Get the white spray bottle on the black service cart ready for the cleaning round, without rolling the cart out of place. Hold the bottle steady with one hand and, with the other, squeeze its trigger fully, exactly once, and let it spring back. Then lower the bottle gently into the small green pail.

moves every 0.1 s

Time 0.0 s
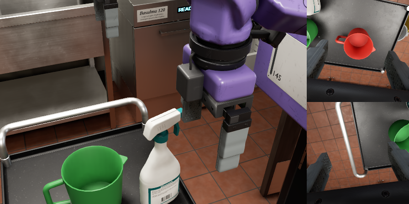C537 R474598448500600500536500407094e548547489 L522589337500600500536500407094e604555338

hold
R500500499499498500500 L500502504499500501500
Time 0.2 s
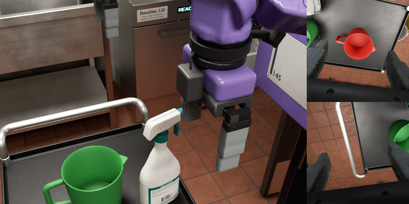C537 R474598448500600500536500407094e548547489 L522589337500600500536500407094e604555338

R499500496497496499500 L499504510498499503500
R498501493493492498500 L498509520496498506500
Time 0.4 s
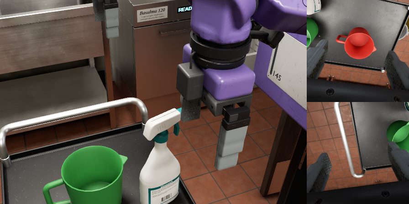C537 R474598447501600498539498408094e547547489 L522590339498600498536499407094e605555338

R497502490490489497500 L497512529495497510500
R496502487487486497500 L497516538493497513500
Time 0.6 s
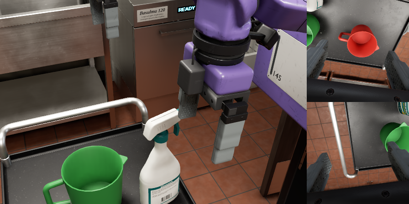C537 R474599445503600492546491412094e546548491 L521593344492600494538498408094e607554338

R496502486486484497500 L496518544492496514500e517493502
R496502485485483498500 L496519546492496515500e511497500
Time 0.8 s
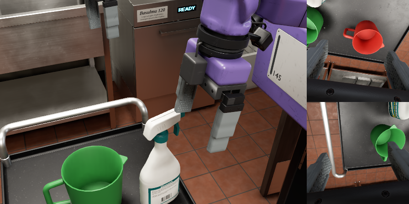C537 R473599442507598483554482418094e543550493 L521597353483598488541496409094e611552339

R496502485485484499500 L496520546493496515500e505500499
R495501484485484499500 L496519546493496516500e500501499
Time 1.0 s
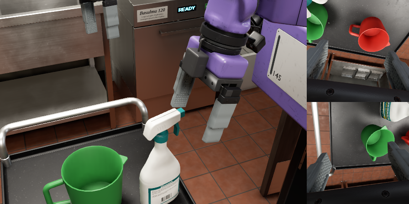C537 R472599439509596475562475426094e540552495 L520600361474595483544496410094e612552339

R495501484484484500500 L496519546493496516500e494501501
R496501485484484500500e482516517 L496519547493497516500e491497507
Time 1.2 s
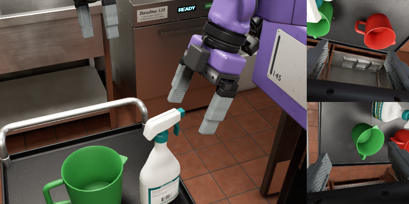C537 R471600436513593467569467436094e537554497 L519604369465591477547496412094e611552339

R495501486484485501500e482517518 L496519547493497516500e487496512
R495501486484486502500 L497518547493497516500e485493520
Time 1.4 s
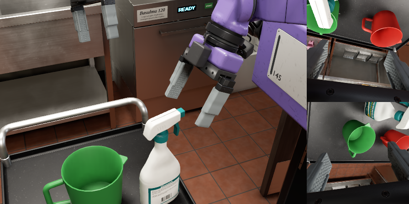C537 R471600434516590459575462446094e534557500 L518607378457586472549496413094e609551341

R495501486483486503500 L497518546494497516500e485489529
R496500485483487503500 L497517542494497515500e484490532
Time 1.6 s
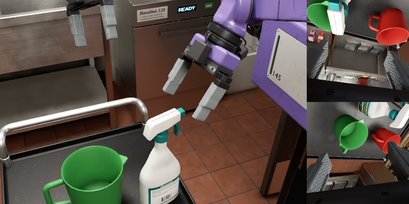C537 R470600431519585451580458457094e531560502 L517610386449580468551497414094e606549346

R497500486484488503500e486518511 L498515538495497513500e482493529
R497500489487490503500e487517510 L498512530496498510500
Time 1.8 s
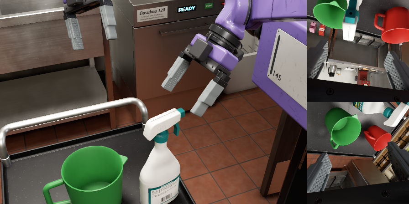C537 R469600428521581445584456468094e529563503 L517613393444575464553498415094e602548352

R497500492491493503500 L498508522498499507500
R498500495494496502500 L499505513499500505500
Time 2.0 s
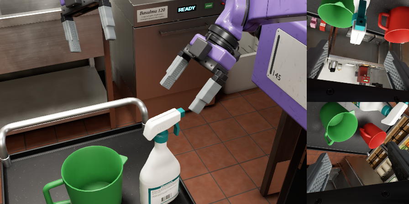C537 R468600427522578442586456474094e527566505 L516614397441572462553499415094e600547356

hold
hold
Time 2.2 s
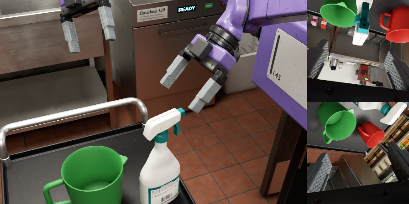C537 R469600427523577440586456475094e526566505 L516615398440571462553500415094e600546358

hold
hold
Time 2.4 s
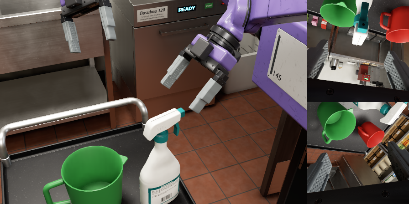C537 R469600427523577440586456475094e526566506 L516615397440571462553500415094e600546358

L499501500
L496504498
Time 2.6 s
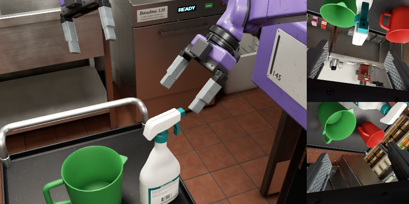C537 R469600427523577440586456475094e526566506 L516615397440571463553500415094e600546358

L492509495
L486516491
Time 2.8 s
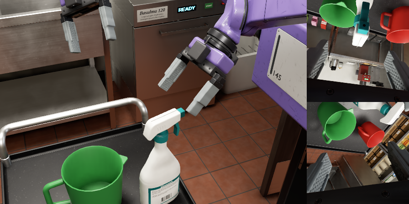C537 R469600427523577440586456475094e526566506 L515617396440571462553500415094e599547358

L482522488e482510496
L478525486e480513494
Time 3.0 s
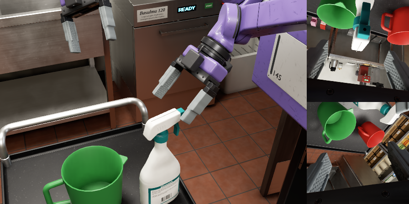C537 R469600427522577440586456475094e526566506 L511621394440571462553500415094e596548357

L478526486
L481522487
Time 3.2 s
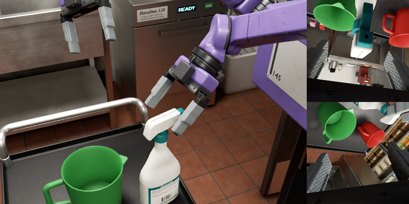C537 R469600427523577440586456475094e526566506 L508625392440571462553500415094e592551356

L486517490500501500500
L490512493
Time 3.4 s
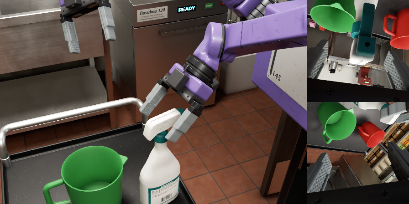C537 R469600427523577440586456475094e526566505 L504629390440571463553500415094e590552356

L492509495
hold
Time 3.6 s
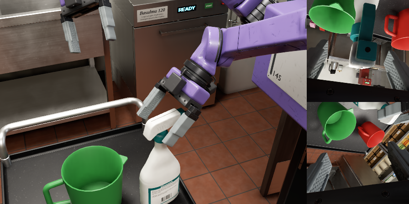C537 R469600427523577440586456475094e526566505 L503630389440571463553500415094e589553356

hold
L500500500
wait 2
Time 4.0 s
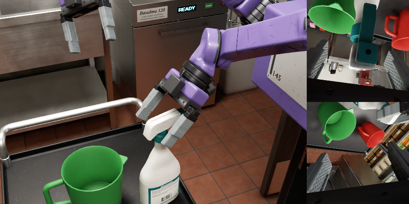C537 R469600427523577440586456475094e526566505 L503631389440571463553500415094e588554355

L500500500500500500460
L500500500500500500460
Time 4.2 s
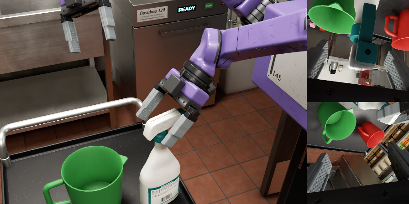C537 R469600427523577440586456475094e526566505 L503631389440571463553500415085e588554355

L500500500500500500460
L500500500500500500460
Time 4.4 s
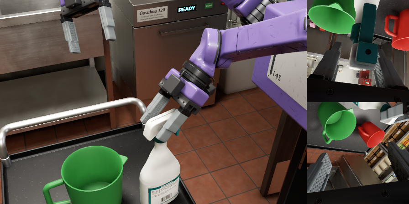C537 R469600427523577440586456475094e526566505 L503631389440571463553500415046e588554355

L500500500500500500460
L500500500500500500490
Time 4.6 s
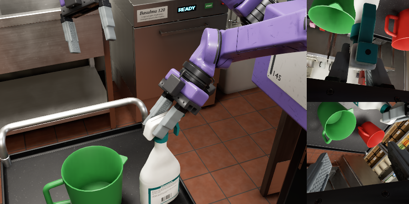C537 R469600427523577440586456475094e526566505 L503631389440571463553500415028e588554355

R500500499499499501500 L500496500500500500490
R499500497496498502500 L500490500500500500490
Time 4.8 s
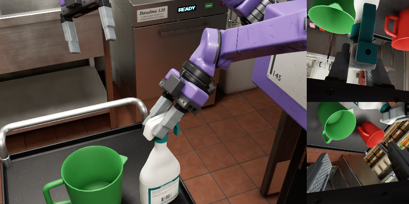C537 R469600427522577440587456476094e526566506 L503631389440571463553500415028e588554356

R497500493492496504500 L500479501e507497496
R497499490488494505500e492514510 L501466501e511495494
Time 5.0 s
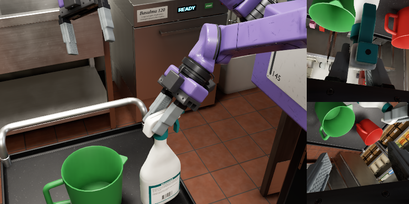C537 R468600425522574436588457481094e526567506 L502627389441572463553499415028e589553355

R497499488485493507500e490518512 L501454501500502501500e516493492
R496498487483492508500e489521513 L501442501500503501500e519492492
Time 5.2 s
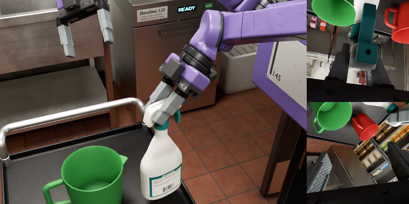C537 R467600423523568431591459489094e524570508 L503619389441572464551499414028e592552354

R496498486483492509500e489523511 L500435502500504502500e520492492
R496498486482491509500e488525510 L500432502500505503500e519493493
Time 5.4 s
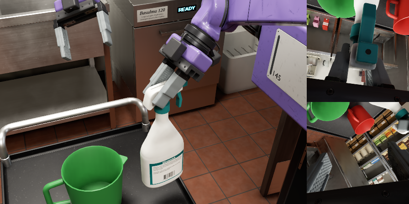C537 R466600420523562425593464498094e522574510 L503607389440572465549499413028e595551352

R496499487482491509500e488527508 L490440501500505503500e508497497
R496499487482492509500e489526504 L472454500500505502500e491504502
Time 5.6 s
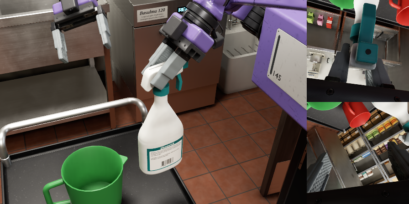C537 R466600417524554420595469508094e519579511 L501597389439572467546499411028e597550351

R495499487482492509500e489525501 L453472499500505502500e474511508
R494499487482492508500e489526498 L440488498500505502500e464517512
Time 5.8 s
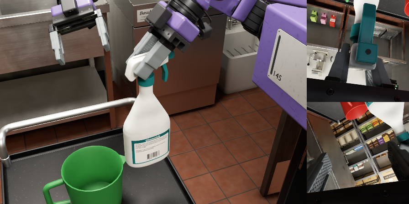C537 R465600416525549416596474514094e518584512 L495593389438572468545499410028e593552353

R494500487482491508500e489528495 L438496498500505501500e461521514
R496499487482491508500e489529492 L442499498500505500500
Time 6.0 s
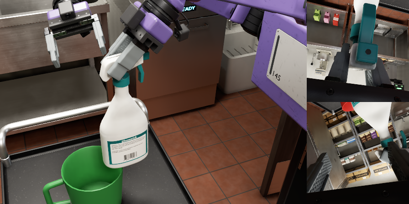C537 R463600413529538412596483524094e516588511 L480593388436571470541499409028e586556355

R498498488483492508500e490526490 L451498499500505500500
R498497489484493508500e492522488 L460498499500504501500
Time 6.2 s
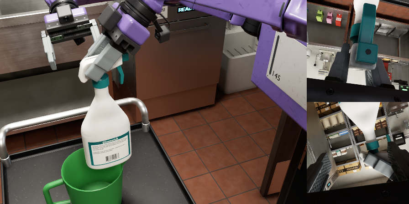C537 R463600410532530410595490530094e514593509 L471593388436571472539499408028e579560358

R499498491486494507500e493519488 L470497499500503501500
R500499493490495505500e495514489 L478497499
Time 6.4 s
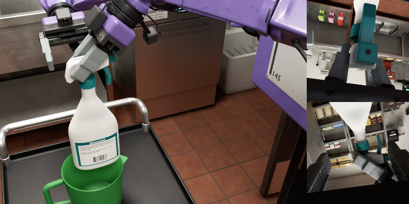C537 R462599409534524409594497534094e512597507 L465593387435571473537499407028e575563361

R500499496494497503500e497510493 L487497500
L495497501500501500500
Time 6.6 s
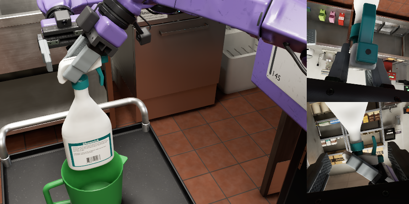C537 R462599408535522409593500536094e512599505 L462593387435571474537499407028e573565363

hold
hold
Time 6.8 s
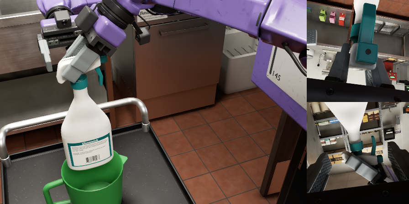C537 R462599408535521409593500536094e512599505 L462593387435571474536499407028e572565363

hold
hold
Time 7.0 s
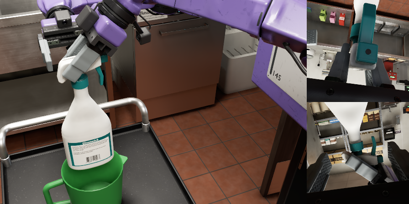C537 R462599408535521409593500536094e512599505 L462593387435571474536499407028e572565363

hold
hold
R503498501
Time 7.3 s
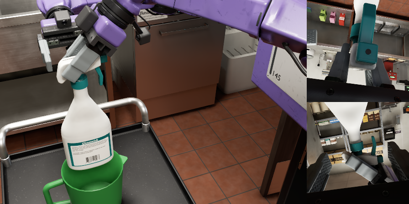C537 R462599408535521409593500536094e512599505 L462593387435571474536499407028e572565363

L503496501
hold
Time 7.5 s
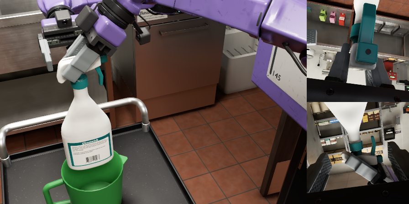C537 R462599408535521409593500536094e512599505 L462593387435571474536499407028e572565363

hold
hold
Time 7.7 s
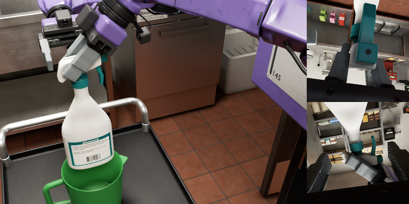C537 R462599408535521409593500536094e512599505 L462593387435571474536499407028e572565363

R503501494
R506503487499500500500
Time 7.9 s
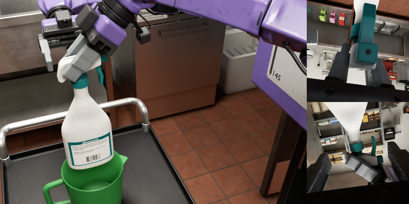C537 R463599407535521409593500536094e512599505 L462593387435571474536499407028e572565363

R510505477
R513506470498500499500e496511488
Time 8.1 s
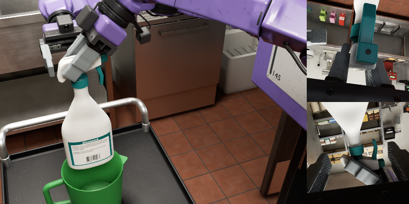C537 R464600403535520409593500536094e511600504 L462593387435571474536499407028e572565363

R515507465e496510485
R515507463e498510485
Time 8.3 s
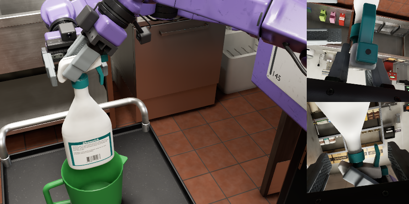C537 R467602396536519409593500536094e511602501 L462593387435571474536499407028e572566363

R514505467
R512505473
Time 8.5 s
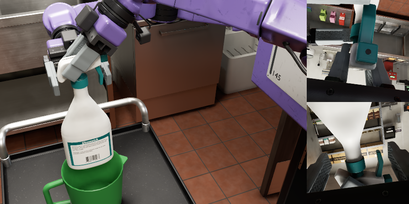C537 R469603390536519409593500536094e510603498 L462593387435571474536499407028e572565363

R509503481
R506502487
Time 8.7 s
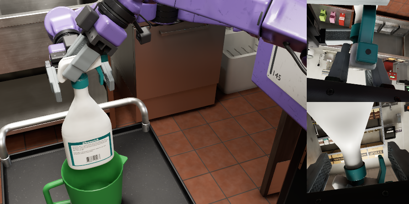C537 R470604387536519409593500536094e510604496 L462593387435571474536499407028e572565363

R504501493
hold
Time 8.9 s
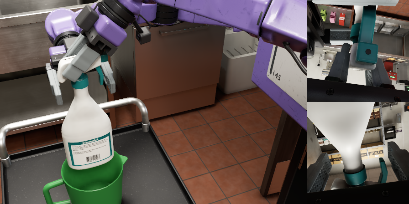C537 R471604385536519409593500536094e510604495 L462593387435571474536499407028e572565363

hold
hold
R501499500500500501460
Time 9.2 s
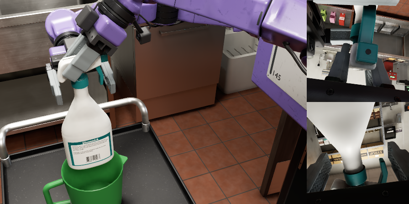C537 R471604385536519409593500536094e510604495 L462593387435571474536499407028e572565363

R501499500500500501460
R502499500500500500460
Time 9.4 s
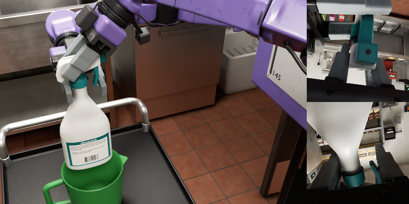C537 R471604385536519409593500536056e510604495 L462593387434570474536499407028e572565363

R500498501500500500460
R502498501500499500490
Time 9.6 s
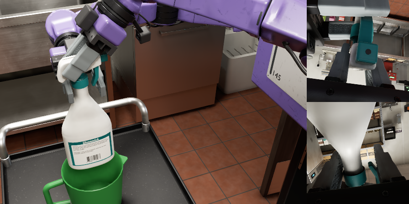C537 R471604385536519409593500537052e510604495 L462593387435571474536499407028e572565363

R501498501500500500490
R501498500500500500490
hold
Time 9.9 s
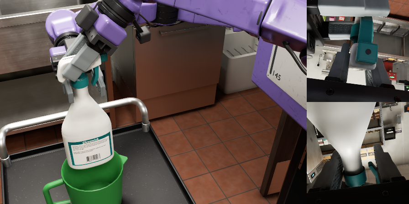C537 R471604385536519409593501536052e510604495 L462593387435571474536499407028e572565363

hold
R501498500500500499500
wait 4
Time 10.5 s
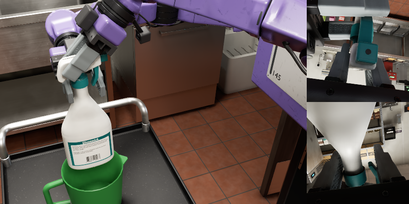C537 R471604385536519409593500536052e510604495 L462593387435571474536499407028e572565363

R501498501500500499540
R501498501500500499540
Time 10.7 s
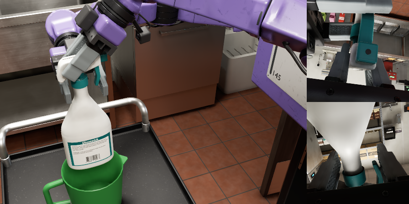C537 R472604385536519409593500537077e510604495 L462593387435571474536499407028e572565363

R500498501500500500533
hold
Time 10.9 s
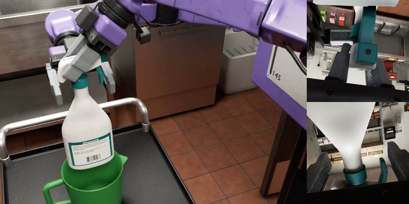C537 R471604385536519409593500537094e510604495 L462593387435571474536499407028e572565363

R500499503 L502497500500500501500
R498498510
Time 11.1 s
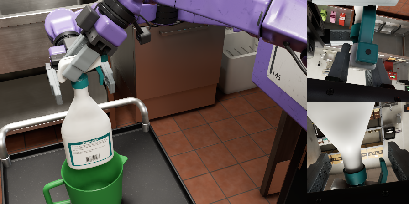C537 R471604386536519409593500537094e510604495 L462593387434571474536500407028e572565363

R494495521
R490493532 L502497501
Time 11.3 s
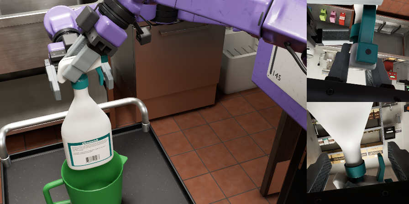C537 R469603390536519409593500537094e510604497 L462593387434571474536499407028e573565362

R486490542 L502500502
R483489549 L502507501
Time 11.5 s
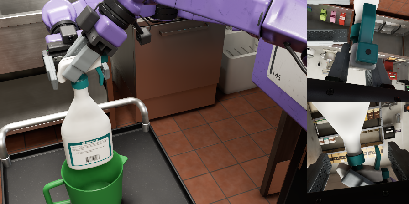C537 R466602398536519409593500536094e511603500 L462594388434571474536500407028e572565363

R483489549 L502517500501500500500
R485490545 L502528499
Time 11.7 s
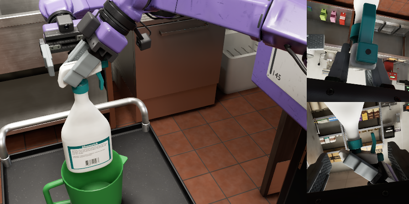C537 R463600407536519408593500536094e511602504 L462597388434570475536500407028e573565362

R488492536 L502538499e497508491
R491493527 L502546499e495511492
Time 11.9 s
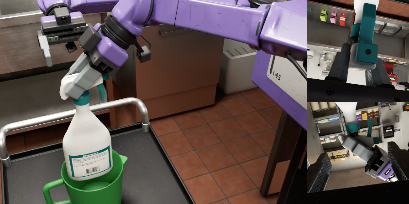C537 R461599412536519409593500536094e512601506 L462603387433570475536501407028e572566360

R495495517 L502549500e494512494
L503547501e494511496
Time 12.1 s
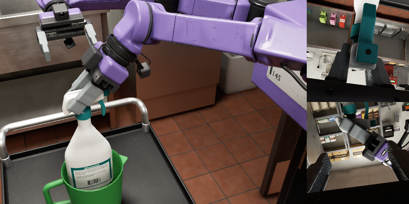C537 R459598416536519409593500536094e512601507 L462615387433570475536501407028e571568359

L503540500
L503532500
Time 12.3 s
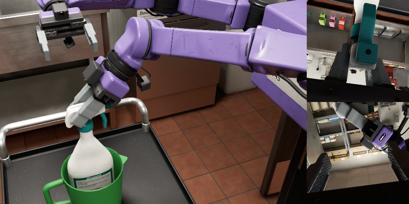C537 R459598416536519409593500537094e512601507 L462622387434570475536501407028e570570358

L503522500
L503515501
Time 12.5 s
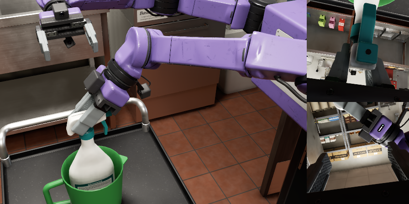C537 R459598416536519409593500537094e512601507 L462627387434571475536501407028e569571358

L503510501
L502507501
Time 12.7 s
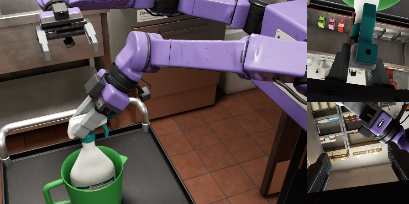C537 R459598416536519409593500537094e512601507 L462628387434571475536500407028e569572358

L502505501
hold
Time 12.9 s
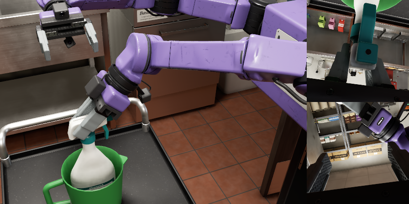C537 R459597416536519409593500537094e512601507 L462629387434571475536500407028e569572358

hold
R500500500
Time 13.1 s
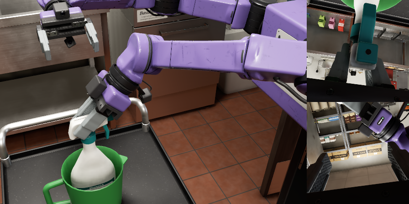C537 R460597416536519409593500537094e512601507 L463629387434570474536500407028e569572358

hold
hold
hold
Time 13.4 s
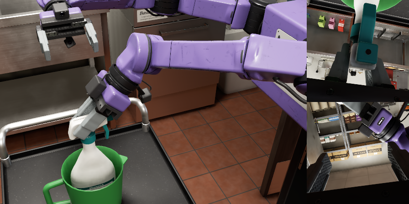C537 R459598416536519409593500537094e512601507 L463629387434570474536500407028e569572358

L500503500501500500540
L500503500501500500540
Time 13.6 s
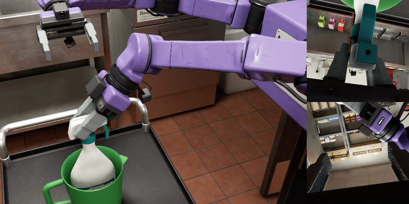C537 R459598416536519409593500537094e512601507 L463630387434571475536500407046e569572358

L500502499500500500540
L500501500500500500526
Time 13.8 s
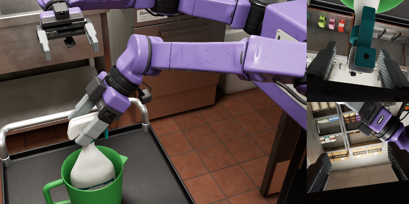C537 R459598416536519409593500537094e512601507 L462630387434571475536501407068e569572358

hold
hold
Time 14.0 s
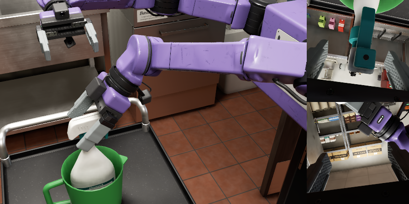C537 R459598416536519409593500537094e512601507 L462630387434571475536501407094e569572358

L501498500
L506494502
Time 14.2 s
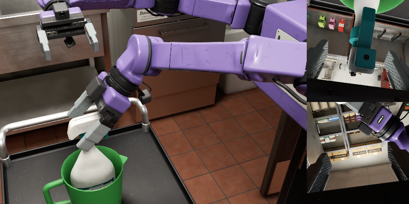C537 R459598416536519409593500537094e512601507 L463630387434571475536501407094e569572358

L513486504e507491495
L523476508
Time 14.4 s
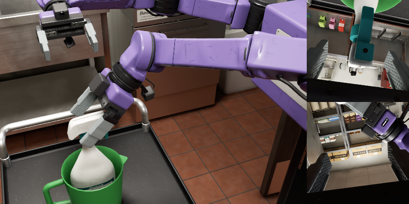C537 R459598416536519409593500537094e512601507 L464628388434570475536501407094e570571358

L531467511
L538460513
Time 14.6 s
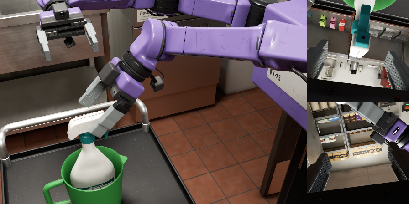C537 R459598416536519409593500537094e512601507 L471621391433570475536501407094e573567357

L541456515e528472496
L541457515e528475496
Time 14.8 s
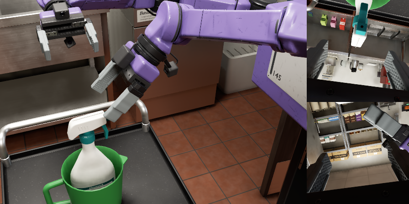C537 R460597416536519409593500537094e512601507 L479613393433570475536501407094e579561356

L537461514e526479498
L529470510e521484500
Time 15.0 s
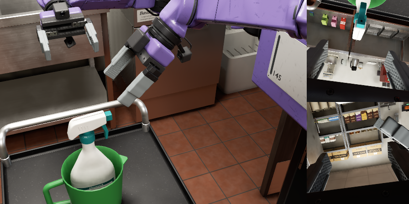C537 R460597416536519409593500537094e512601507 L485606396433570475536501407094e584557355

L520478507e514489500
L511488504
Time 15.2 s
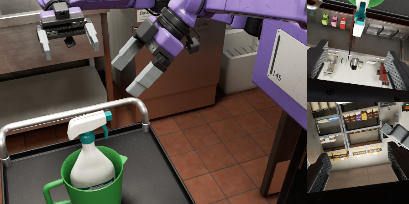C537 R460597416536519409593500537094e512601507 L488602397433570475536501407094e587555355

hold
hold
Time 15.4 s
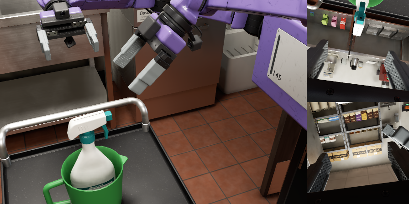C537 R459597416536519409593500537094e512601507 L489602397434570475536501407094e588554355

hold
hold
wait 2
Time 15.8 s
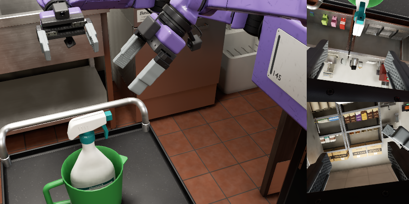C537 R459597416536519409593500537094e512601507 L489602397434571475536501407094e588554355

hold
L500501500
hold
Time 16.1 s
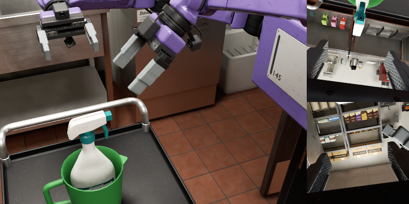C537 R459597416536519409593500537094e512601507 L489602397434571475536501407094e588554355

hold
hold
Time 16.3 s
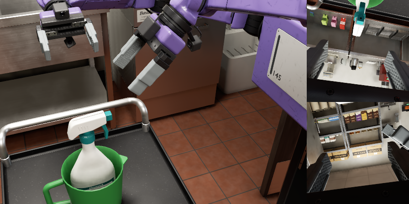C537 R459597416536519409593500537094e512601507 L489602397434571475536501407094e587554355

hold
hold
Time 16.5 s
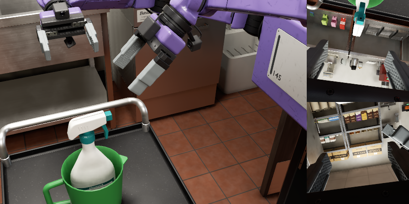C537 R459597416536519409593500537094e512601507 L489602397434571475536501407094e587554355

hold
hold
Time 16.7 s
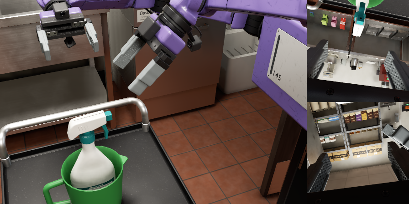C537 R459597416536519409593500537094e512601507 L489602397434571475536501407094e587554355

hold
hold
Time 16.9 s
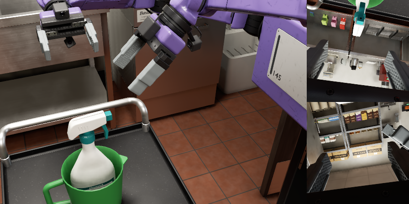C537 R459597416536519409593500537094e512601507 L489602397434571475536501407094e587554355

done
